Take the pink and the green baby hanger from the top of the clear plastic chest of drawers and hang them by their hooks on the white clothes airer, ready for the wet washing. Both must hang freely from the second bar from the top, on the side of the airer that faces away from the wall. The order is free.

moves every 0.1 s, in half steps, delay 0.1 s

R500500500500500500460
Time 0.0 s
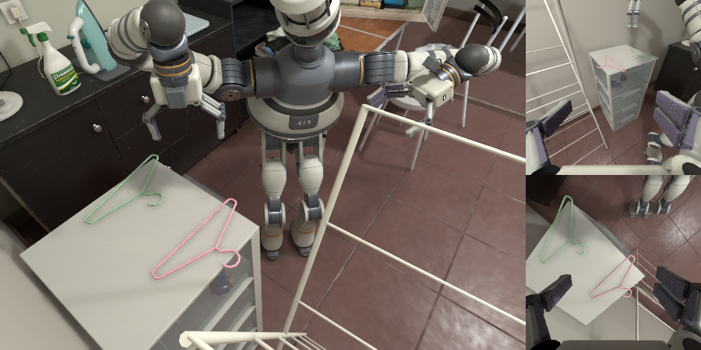C547 R461610382500600500599500512120e425584429 L572617404418544462459503591120e658620474

R504508494500502504460
R509522484499504509460
R517542466498508518500
R524562450496512523500
R530578442493516528461
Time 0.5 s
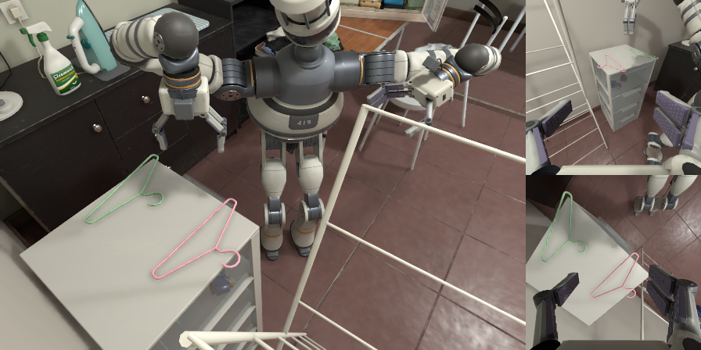C547 R463615378492600500599508508093e427583427 L572617404418544462459503591120e658620474

R533590441491520529500
R533588456491526522500e542506452
R529580481492532512500
R523568504493532494500
R518554521496528478500
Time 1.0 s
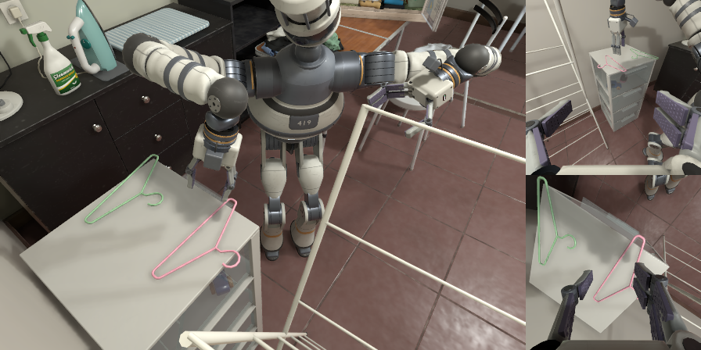C547 R471636368473596499595526486066e437583416 L572617404418544462459503591120e658620474

R515548524497522469500
R514548516498518467500
R514544508500512470500
R510536503501508478500
R504522500500504487500
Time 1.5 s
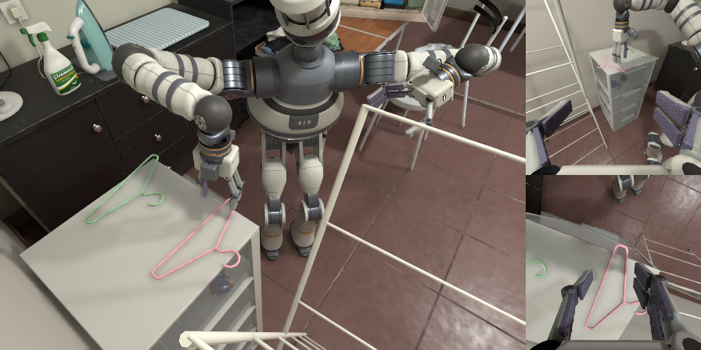C547 R474647372496600500595503470066e428590418 L572617404418544462459503591120e658620474

hold
hold
hold
R502514499
R500528500
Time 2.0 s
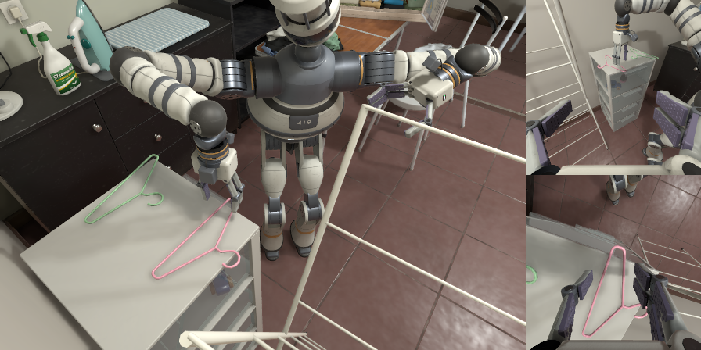C547 R475649372500600500595500469066e426592419 L572617404418544462459503591120e658620474

R501540502e495520491
R501542502
R500536500
R500526500
R500514500
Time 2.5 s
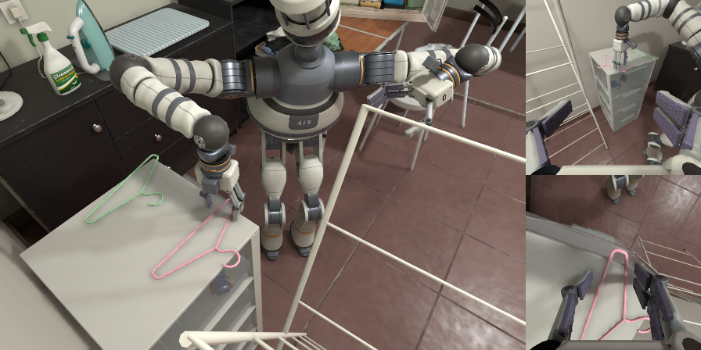C547 R475658372500600500595500469066e425595418 L572617404418544462459503591120e658620474

hold
hold
R500500500500500500473
hold
hold
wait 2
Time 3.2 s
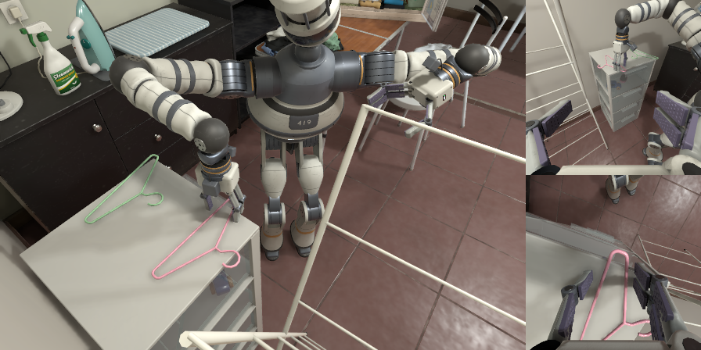C547 R475660372500600500595500469065e425596417 L572617404418544462459503591120e658620474

hold
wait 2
R500502500502500499494
R500488500
R501472502
R505452507
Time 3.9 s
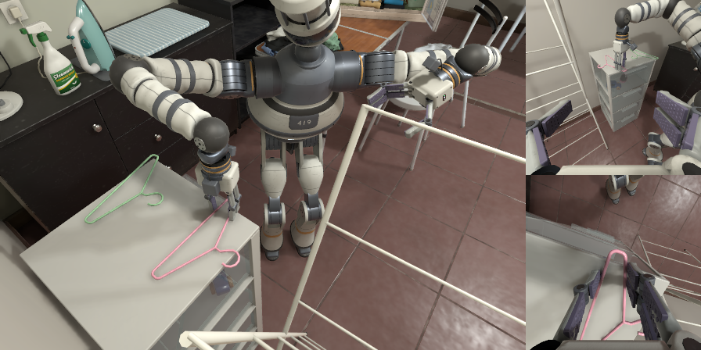C547 R475659372500600500595500469043e425595417 L572617404418544462459503591120e658620474

R509442514
R510450515
R509464514
R505482509
hold
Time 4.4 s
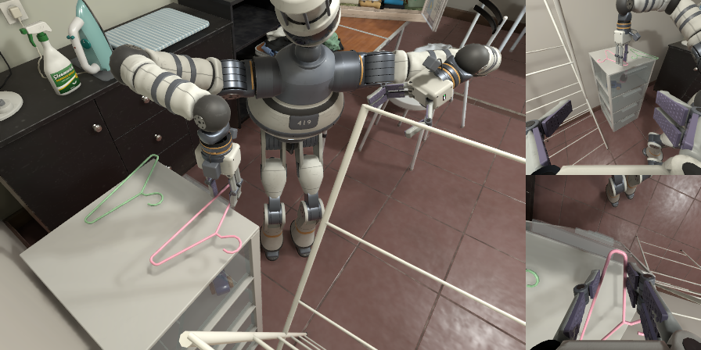C547 R477647375500600500595500469043e426591420 L572617404418544462459503591120e658620474

R500500500
hold
hold
hold
R513492501500500494500
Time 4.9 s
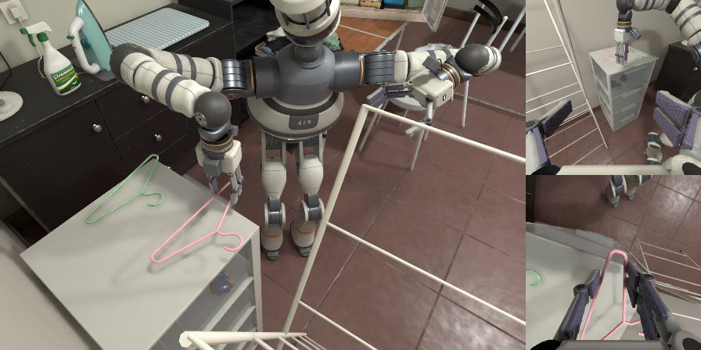C547 R477647375500600500595500469043e427590420 L572617404418544462459503591120e658620474

R529482502501498487500
R551472506504496477500e504502494
R571468514506494470500e505504492
R589470522504492464500e505504492
R601470531502492461500e504504492
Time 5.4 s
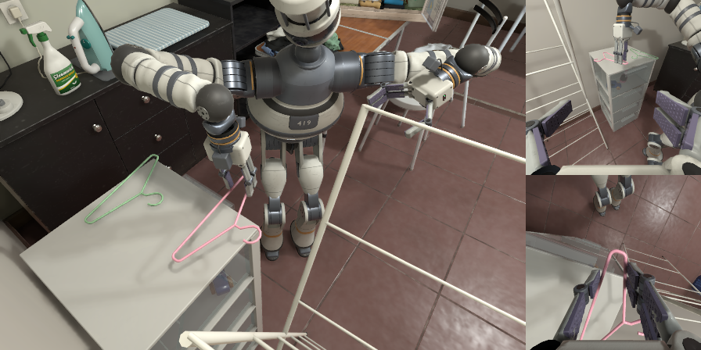C547 R488641377516599503595486472043e428590419 L572617404418544462459503591120e658620474

R610476538502492459500
R611484540502494459500
R613492541500498460500
R615496538498502460500
R617502533496504461500e516508479
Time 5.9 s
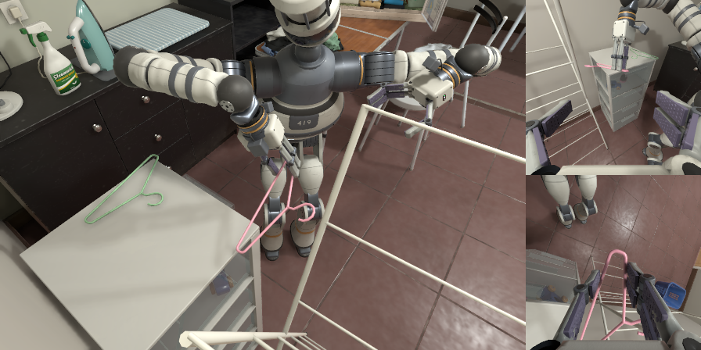C547 R515637385546589504587457476043e430590417 L572617404418544462459503591120e658620474

R618506524495506459500
R617510512493510458500
R617510499491512459500
R613514483489510459500
R610516470485508461500e566490465
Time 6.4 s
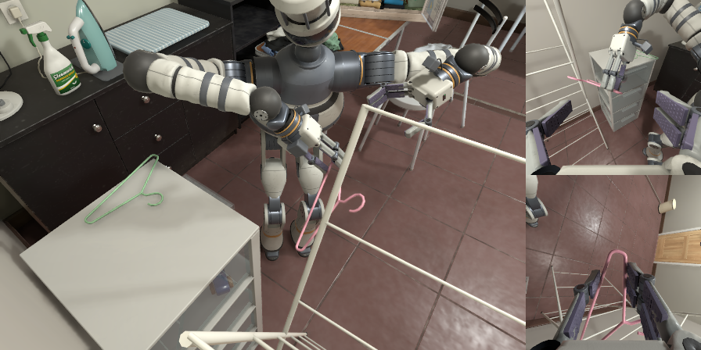C547 R543639388571570495567431474043e437590411 L572617404418544462459503591120e658620474

R604524453480506465500
R596528443476504469500
R580530430468504478500
R564526419464506484500
R545514415461512487500
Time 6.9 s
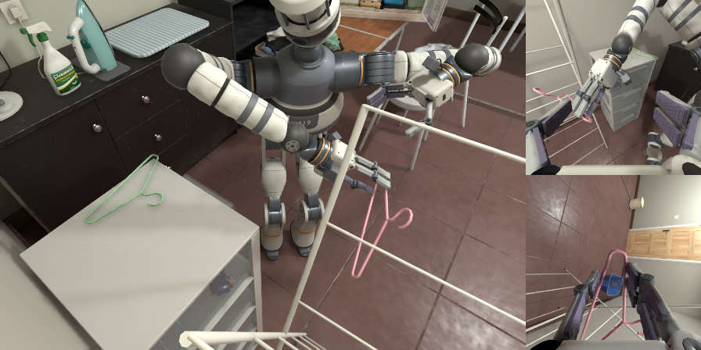C547 R567645375586548482547412487043e460583404 L572617404418544462459503591120e658620474

R534508419462516489500
R522502428462522489500
R513500438464526490500
R503502450469526490500
R498506460473524491500
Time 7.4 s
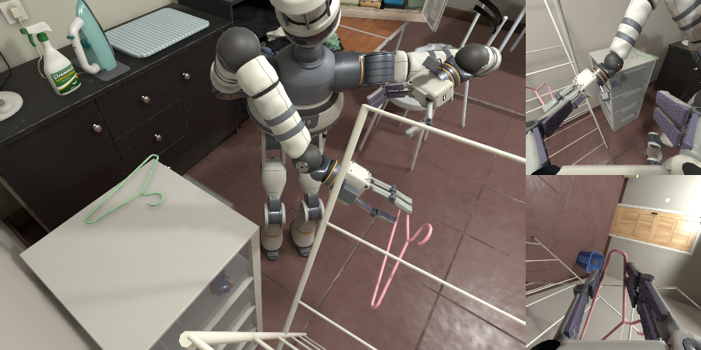C547 R574647358585531458538408508043e488577408 L572617404418544462459503591120e658620474

R495506474480518492500e536514499
R494506485485514495500e517514494
R495502493e504508494
Re501504497
R500500500498500501500
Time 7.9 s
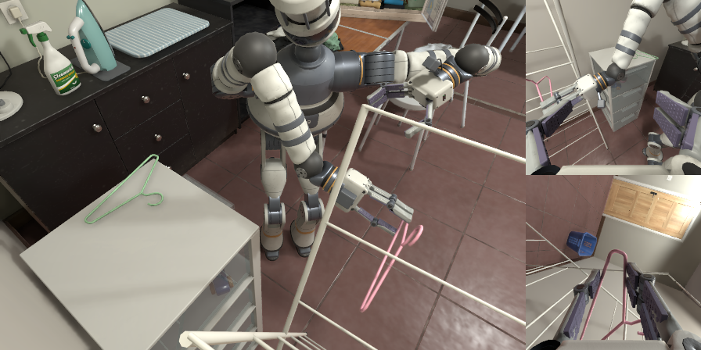C547 R573648353581521445535407515043e496580408 L572617404418544462459503591120e658620474

R500502500
hold
R495502493
R487504483
R479506473
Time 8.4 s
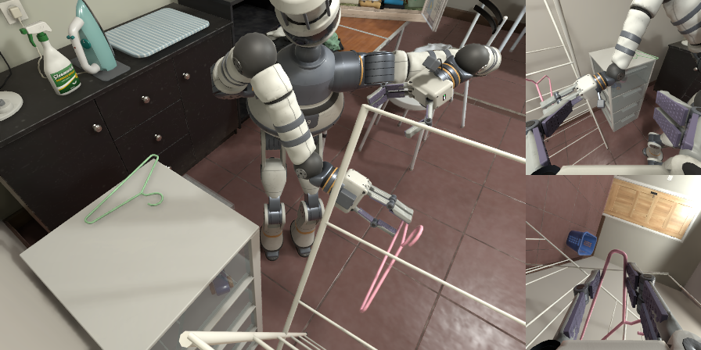C547 R572648353581521445535408516043e496580408 L572617404418544462459503591120e658620474

R475508467
R474514469
R476522475
R481530484
R486532490
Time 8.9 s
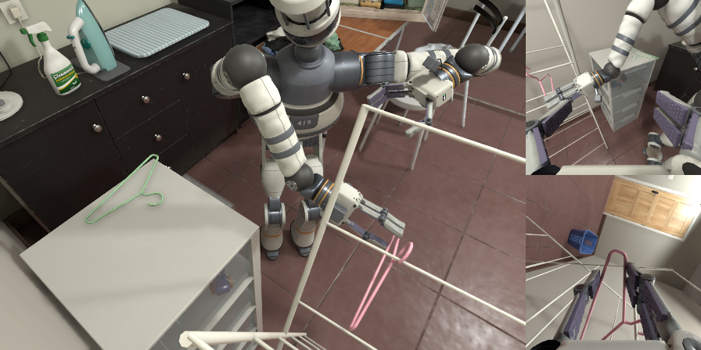C547 R566652346581521445535408516043e491584404 L572617404418544462459503591120e658620474

R490530497
R494524500
R496520501502500499523
hold
hold
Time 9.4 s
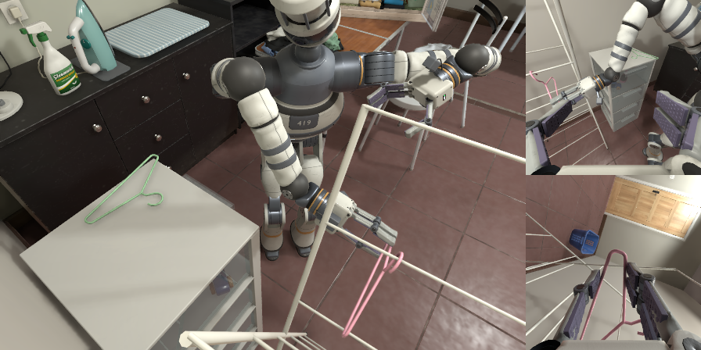C547 R565658345581521445534407516043e490588400 L572617404418544462459503591120e658620474

hold
R500500500500500500500
hold
hold
hold
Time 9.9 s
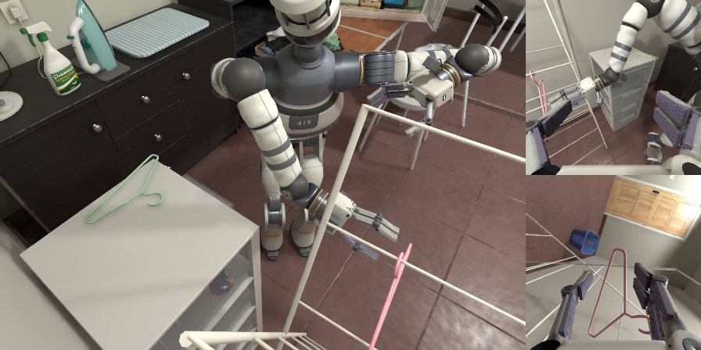C547 R564658345581521445535407516066e490589400 L572617404418544462459503591120e658620474

hold
hold
hold
R485498512
R467496525497498499500
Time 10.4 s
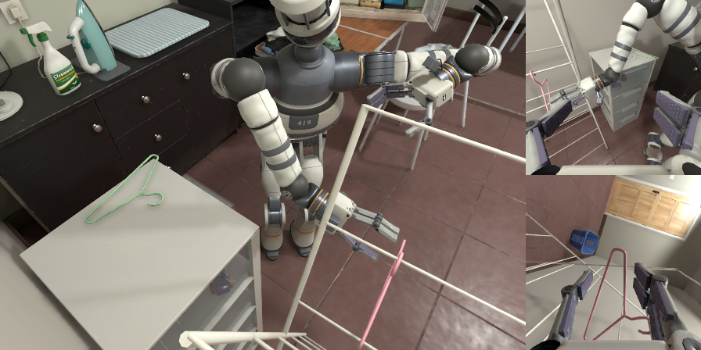C547 R564658345581521445535407516066e490589400 L572617404418544462459503591120e658620474

R443498542492496501500
R427502555487492500500
R416510566487486505500e452486503
R409514572490482508500e448488504
R411518576493478511500e447486507
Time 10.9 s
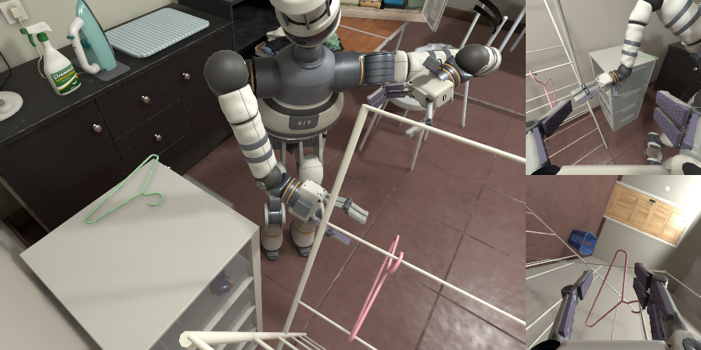C547 R548659358584519449535410525066e482585401 L572617404418544462460503591120e658620474

R412522580498476511500e445488508
R415528581503474514500
R417530582507474514500
R416528585509474514500
R416528585512476515500
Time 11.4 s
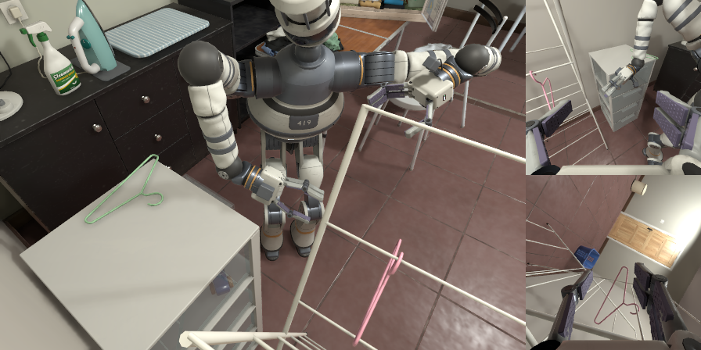C547 R527664378590528466539414532066e469582403 L572617404418544462460503591120e658620474

R416526585514478516500
R414524585517478517500
R413520581521480518500
R410516578524482519500e499484515
R405510578525486521500e508480516
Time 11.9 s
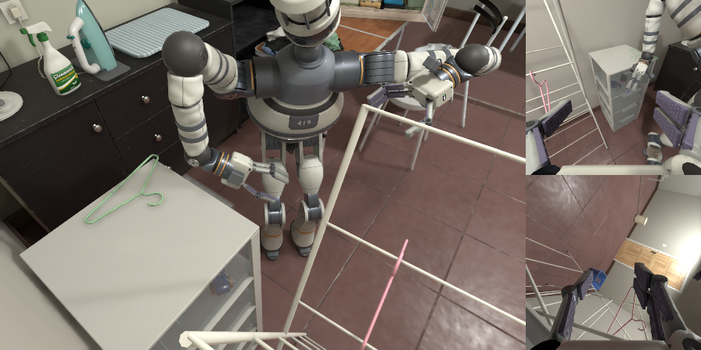C547 R506670398589543486545415527066e461578408 L572617404418544462460503591120e658620474

R402504575525490523500e526486507
R400496569527494522500e552496491
R398488564529496526500e562502488
R397480555528500528500e559506487
R394472548524502531500e550506490
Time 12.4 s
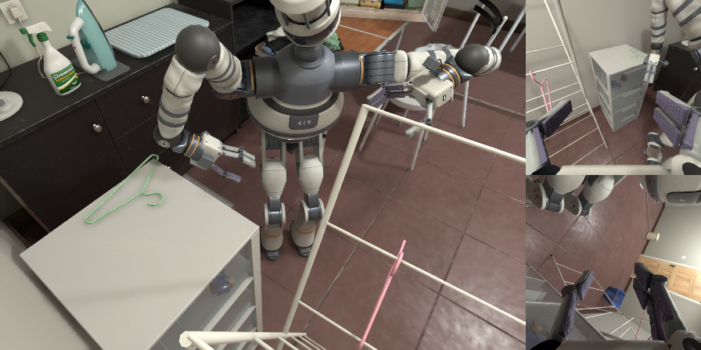C547 R482669415580560501560421512066e468576408 L572618404418544462460503591120e658620474

R393464540523506534500e545510490
R397460532522508537500e541512489
R401456522518508538500e533506496
R405454514514508537500
R406456505510508539500
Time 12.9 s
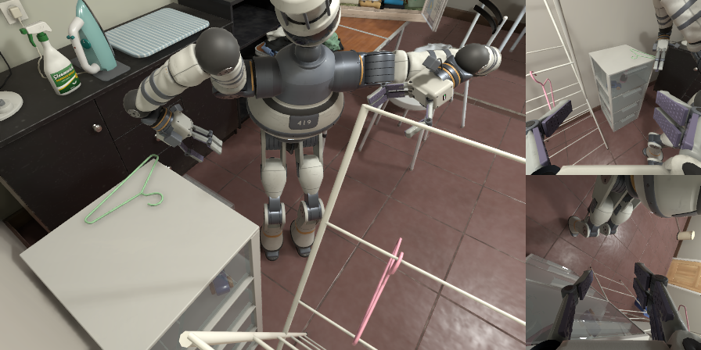C547 R457659424560580508580441495066e478577407 L572617404418544462460503591120e658620474

R408454498505508543500
R409456491502508544500e523512494
R411460484499506543500e520518486
R414470474496502542500
R415478466495500543500
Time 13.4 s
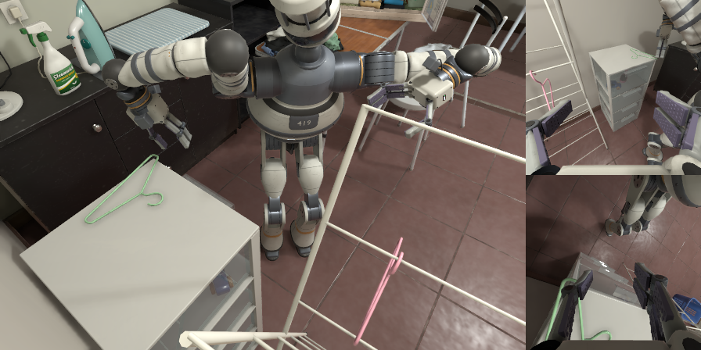C547 R435649422530595507595471488066e482578407 L572617404418544462459503591120e658620474

R421494461493500539500
R432506459492500535500
R448516468491502527500
R464516477492502520500
R482512487
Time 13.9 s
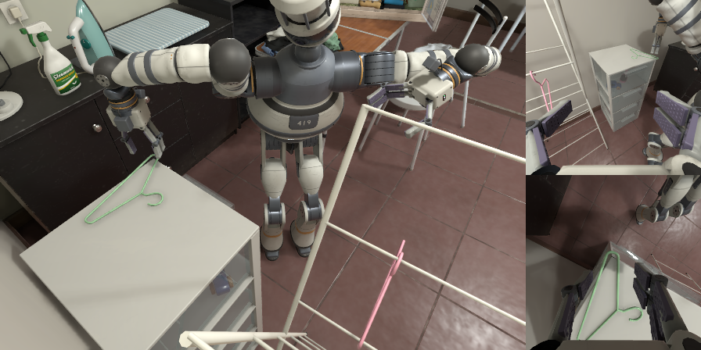C547 R419649414503600501599497488066e483581404 L572617404418544462459503591120e658620474

R493504494498500505500
hold
R500500500
hold
hold
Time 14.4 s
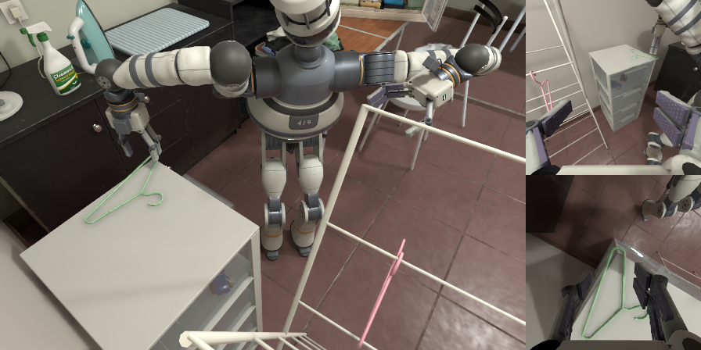C547 R417650413500600500599500488066e484582404 L572617404418544462459503591120e658620474

hold
hold
hold
R500514500
R500528500
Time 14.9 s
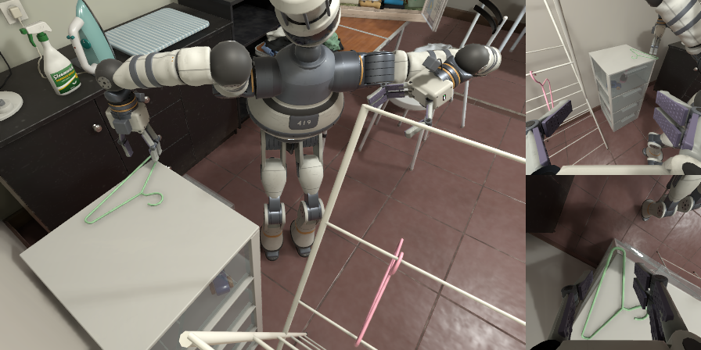C547 R417650413500600500599500488066e484582403 L572617404418544462459503591120e658620474

R500538500
R500540500
R502534499
R500526500
hold
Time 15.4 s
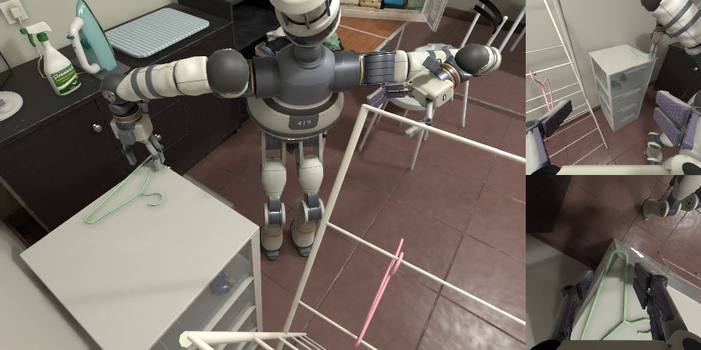C547 R417659413500600500599500488066e482585401 L572617404418544462459503591120e658620474

hold
R500504500
R500504500500500500473
hold
hold
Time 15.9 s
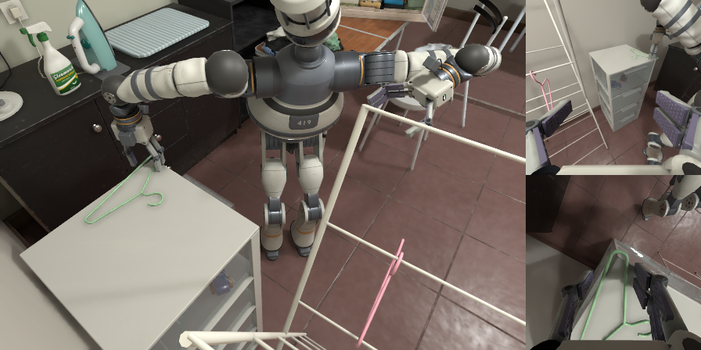C547 R417660413501600500599499488066e482585401 L572617404418544462459503591120e658620474

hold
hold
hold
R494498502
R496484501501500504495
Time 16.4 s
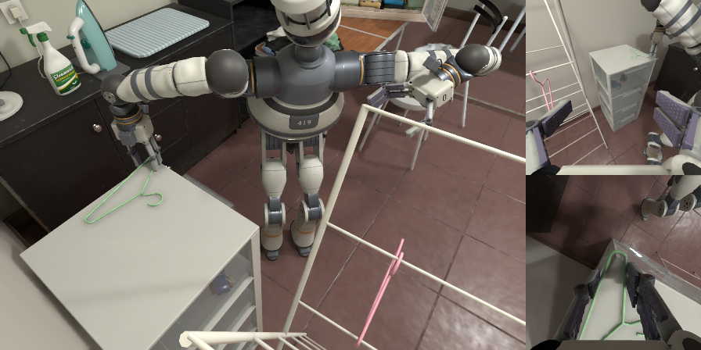C547 R418659413501600500599499488043e481585401 L572618404418544462459503591120e658620474

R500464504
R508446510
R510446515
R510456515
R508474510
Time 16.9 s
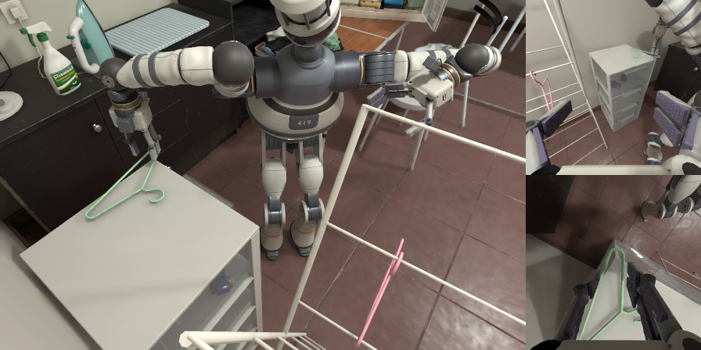C547 R419649415499600500599501488044e485582404 L572617404418544462460503591120e658620474

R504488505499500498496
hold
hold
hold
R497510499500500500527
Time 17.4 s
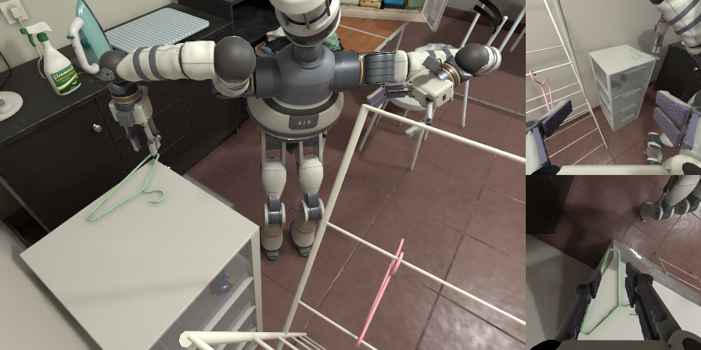C547 R420647416500600500599500488039e486580405 L572617404418544462459503591120e658620474

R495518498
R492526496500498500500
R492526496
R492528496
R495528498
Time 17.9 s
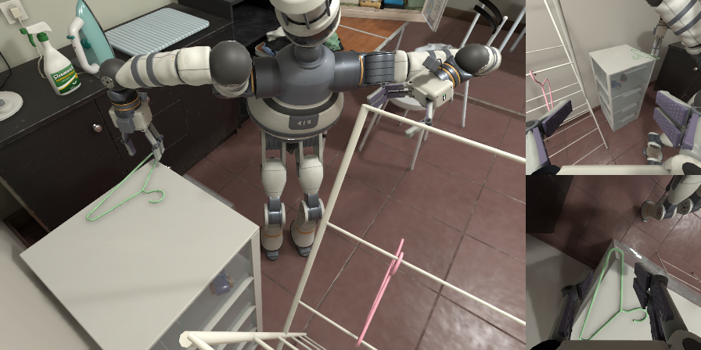C547 R418652415500600500599500489066e484582404 L572617404418544462459503591120e658620474

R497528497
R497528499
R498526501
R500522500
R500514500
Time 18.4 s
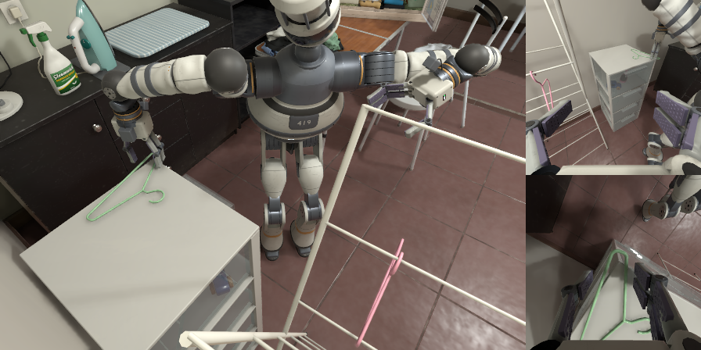C547 R417659415500600500599500489066e481584401 L572617404418544462459503591120e658620474

hold
hold
R500502500501500502473
hold
hold
hold
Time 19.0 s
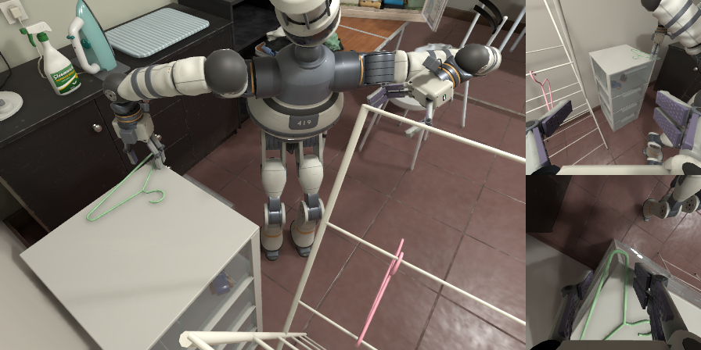C547 R417660415500600500599500489066e481585401 L572617404418544462459503591120e658620474

hold
hold
R496504501501500502500
R496492501501500502494
R499474503
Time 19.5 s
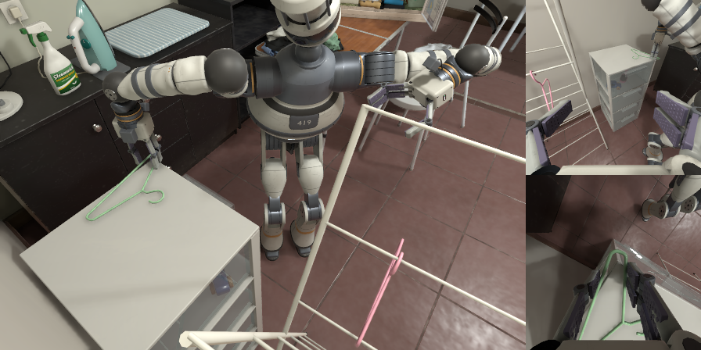C547 R418659415501600500599499489043e481585401 L572617404418544462459503591120e658620474

R505452507
R511442513
R510450515
R507466514
R505482507
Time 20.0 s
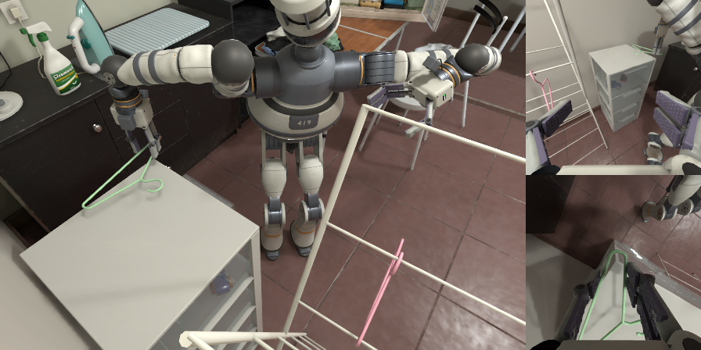C547 R419649417499600500599501489043e485581404 L572617404418544462459503591120e658620474

hold
hold
hold
R511502500498496494500
R525506497496494489500
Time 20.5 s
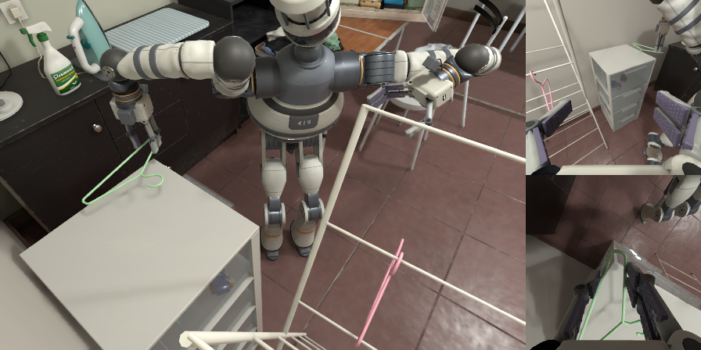C547 R420647418500600500599500489043e485580405 L572617404418544462459503591120e658620474

R541508495492490479500
R554508495488488474500
R564508495486486469500
R571508495485484465500
R574506492485482465500e491488510
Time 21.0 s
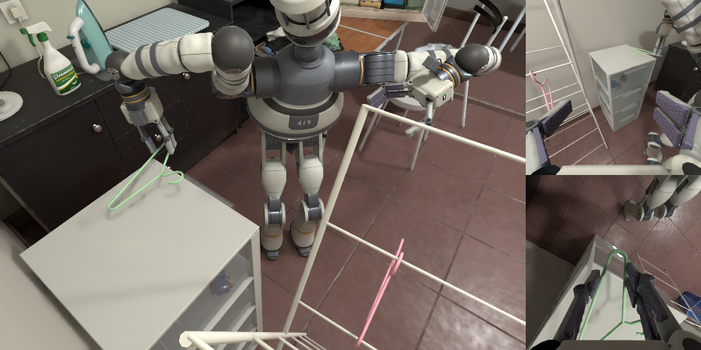C547 R432649417519598492598480499043e485577408 L572617404418544462459503591120e658620474

R573504490483482466500e493496503
R575502489485480465500
R576504487485480465500
R578504486486480467500
R581506483486480467500
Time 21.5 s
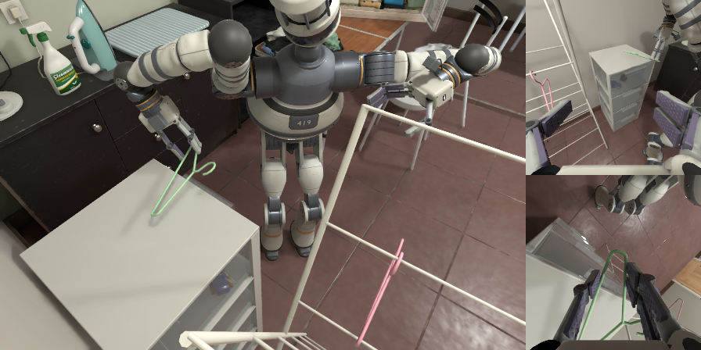C547 R450650414548587486587455519043e484575410 L572617404418544462459503591120e658620474

R583506482487478466500
R585508481489476466500
R591512481489478466500
R596514482489478466500e502500499
R601518479491480465500e503504497
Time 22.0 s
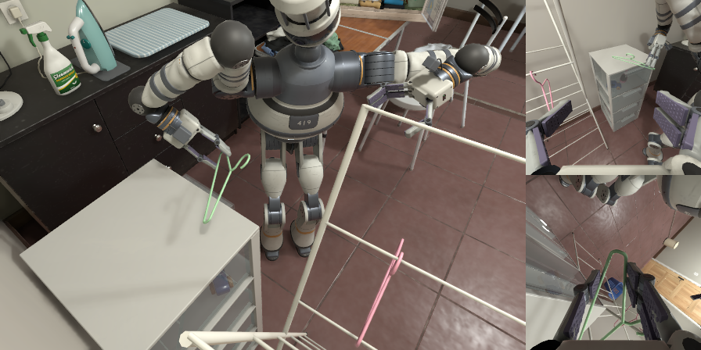C547 R471653409572569490566436539043e485575410 L572617404418544462459503591120e658620474

R606520480491482465500e508514488
R608526481494486466500e512524481
R611526482496490465500e508520480
R613528483496494467500e493522481
R611528484499500468500e490518480
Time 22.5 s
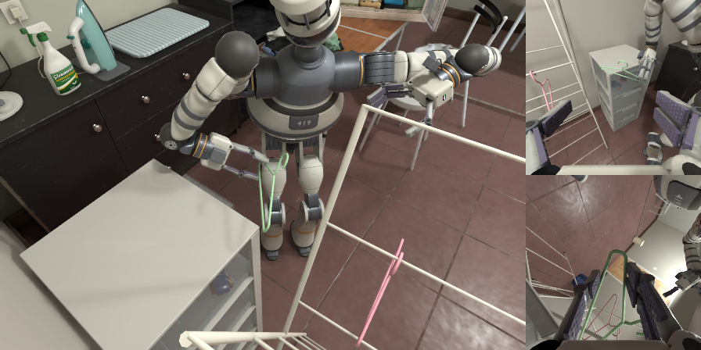C547 R498658404590544498539423550043e487579407 L572617404418544462459503591120e658620474

R613526482500506472500e499526479
R612524480504510475500e518534479
R610520474504516477500
R612516469505520479500e515528484
R610508457506526483500e503514490
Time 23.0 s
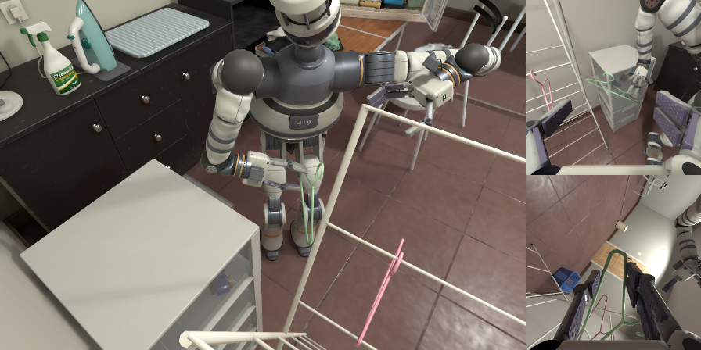C547 R526664399597523493524415547043e489586402 L572617404418544462459503591120e658620474

R602496447508530488500
R593484435511534489500
R583470424512538491500
R567456417511538496500
R555446411512538498500e501452536
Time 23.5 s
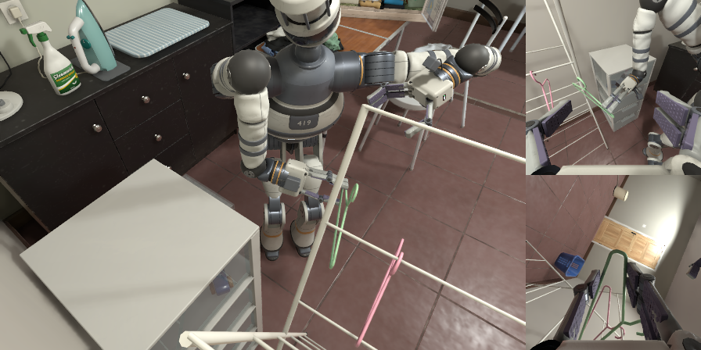C547 R549661384594515469525409534043e493586403 L572617404418544462459503591120e658620474

R541442414511536500500e483452534
R526446422510532503500
R514462441508524505500
R508474459507516506500
R503490480
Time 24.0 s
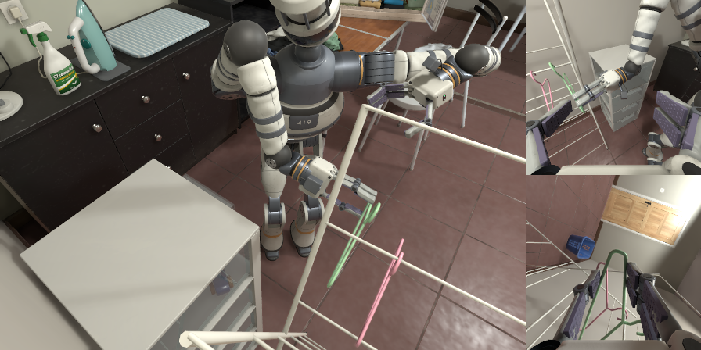C547 R557649366583520448534408519043e492575411 L572617404418544462459503591120e658620474

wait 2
R500500500
hold
R495500493
R489500483
R483502470499502498500
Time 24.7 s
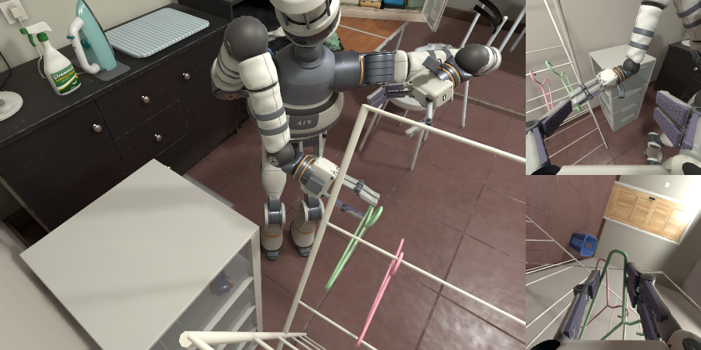C547 R557648364582521446535408517043e492574413 L572617404418544462459503591120e658620474

R475506462
R473514463497502499500
R476522470
R481528484
R486530490500502500500
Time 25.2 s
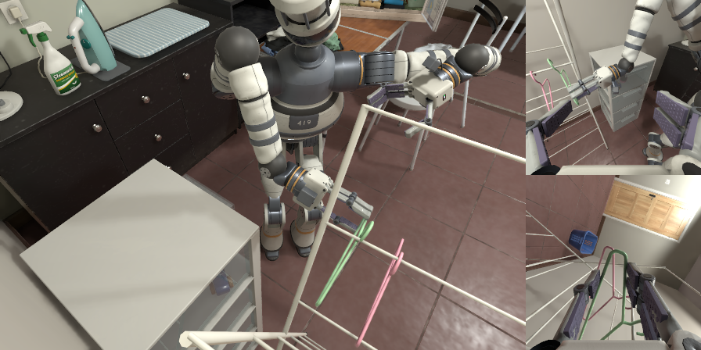C547 R552651357582520446534408518043e487577408 L572617404418544462459503591120e658620474

R490528497
R494528500
R496520501500500500523
hold
hold
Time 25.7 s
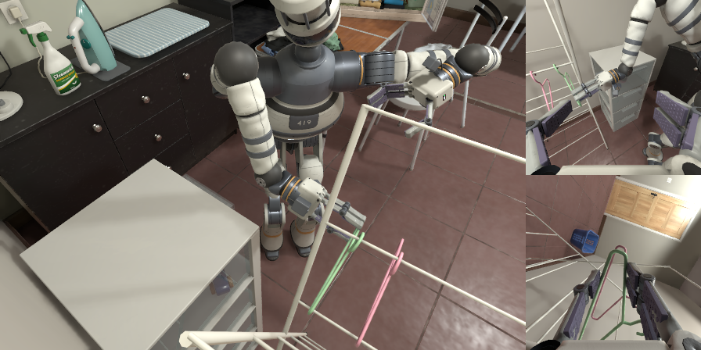C547 R549657355581520445534408518043e487583403 L572617404418544462459503591120e658620474

hold
hold
hold
hold
hold
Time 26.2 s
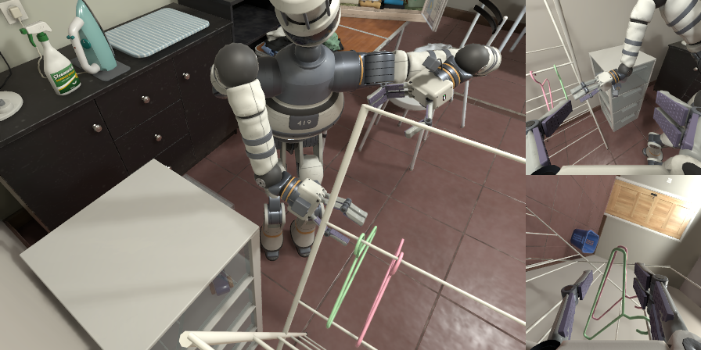C547 R549658355581520445534408518066e487583403 L572617404418544462459503591120e658620474

hold
hold
hold
hold
hold
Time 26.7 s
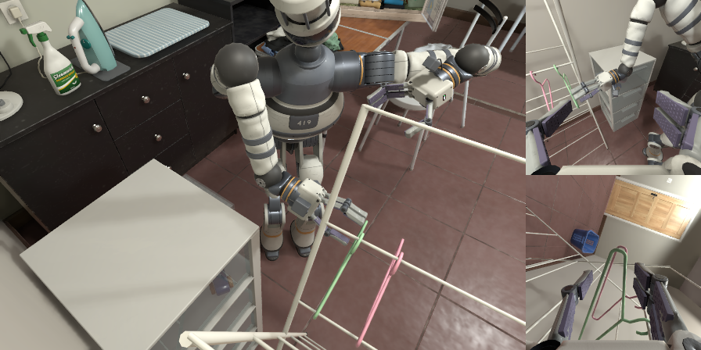C547 R549658355581520445534408518066e487583403 L572617404418544462459503591120e658620474

R486498509
R471494519501500502534e488486509
R452494531e477476513
R440494539503500503500e470474516
R431500545507500506500
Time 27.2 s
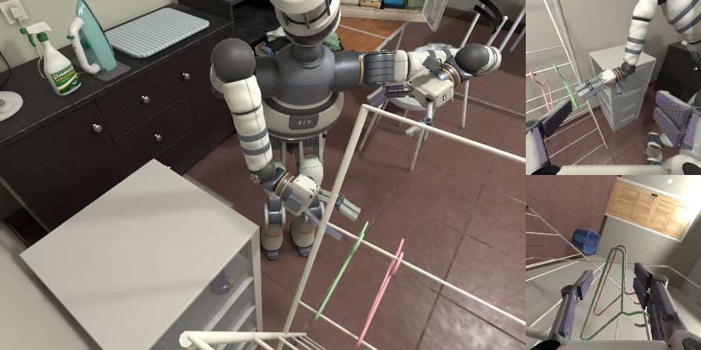C547 R545657359581520445535408518066e485580405 L572617404418544462460503591120e658620474

R435498543505500507500
R449502534505498507500
R466502523
R483502511
hold
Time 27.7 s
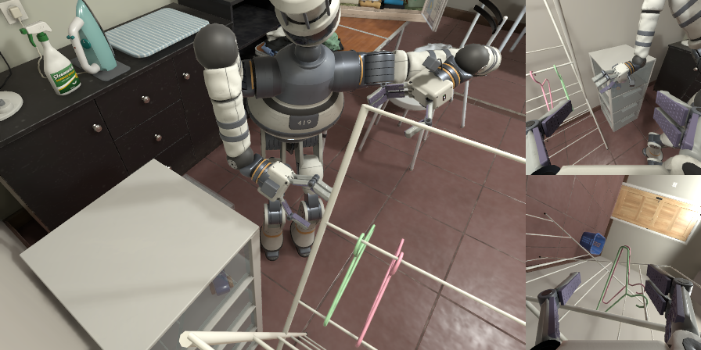C547 R531657368580526446539409514100e477575408 L572617404418544462460503591120e658620474

hold
hold
hold
hold
hold
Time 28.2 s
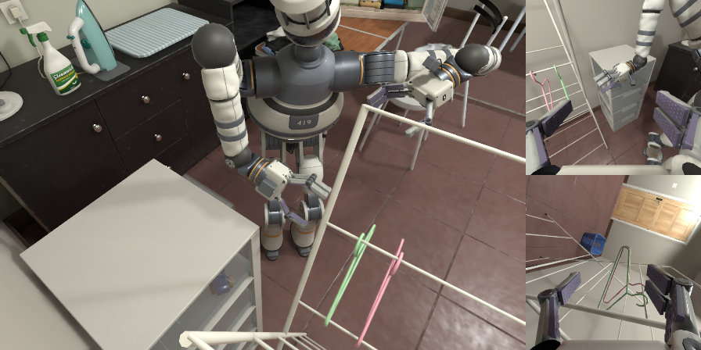C547 R530657368580526446539409514100e476575408 L572617404418544462459503591120e658620474

hold
hold
hold
hold
hold
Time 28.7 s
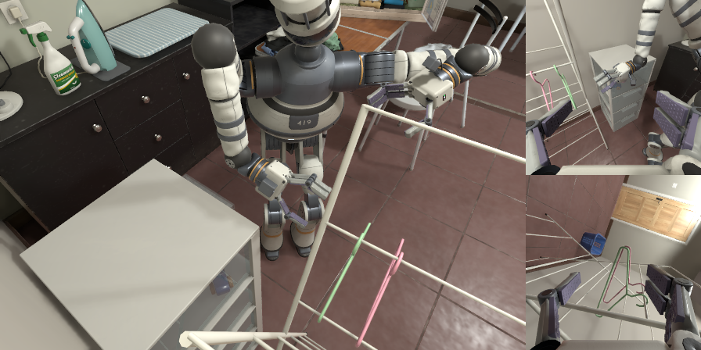C547 R530657368580526446539409514100e476575408 L572617404418544462459503591120e658620474

hold
hold
hold
hold
hold
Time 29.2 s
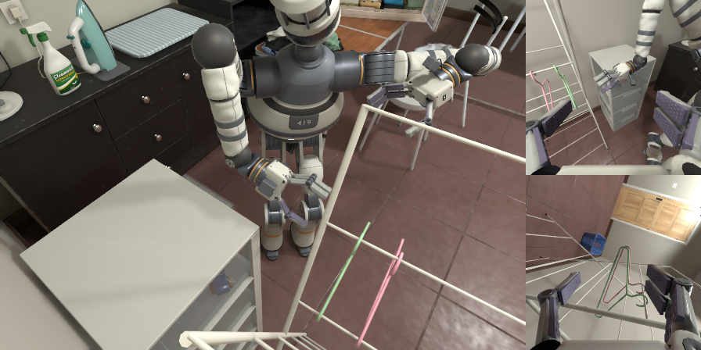C547 R530657368580526446539409514100e476575408 L572617404418544462459503591120e658620474

hold
hold
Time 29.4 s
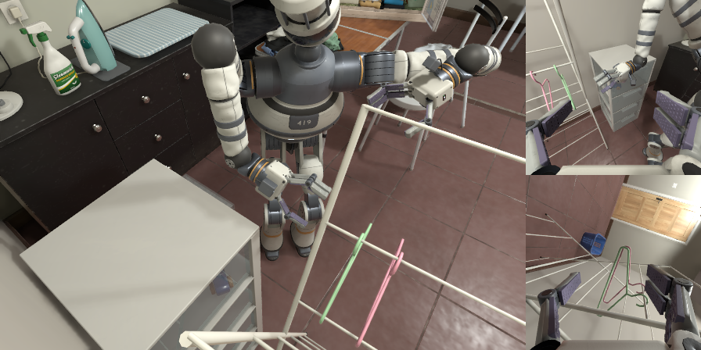C547 R530657368580526446539409514100e476575408 L572617404418544462459503591120e658620474

hold
hold
hold
hold
hold
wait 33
done
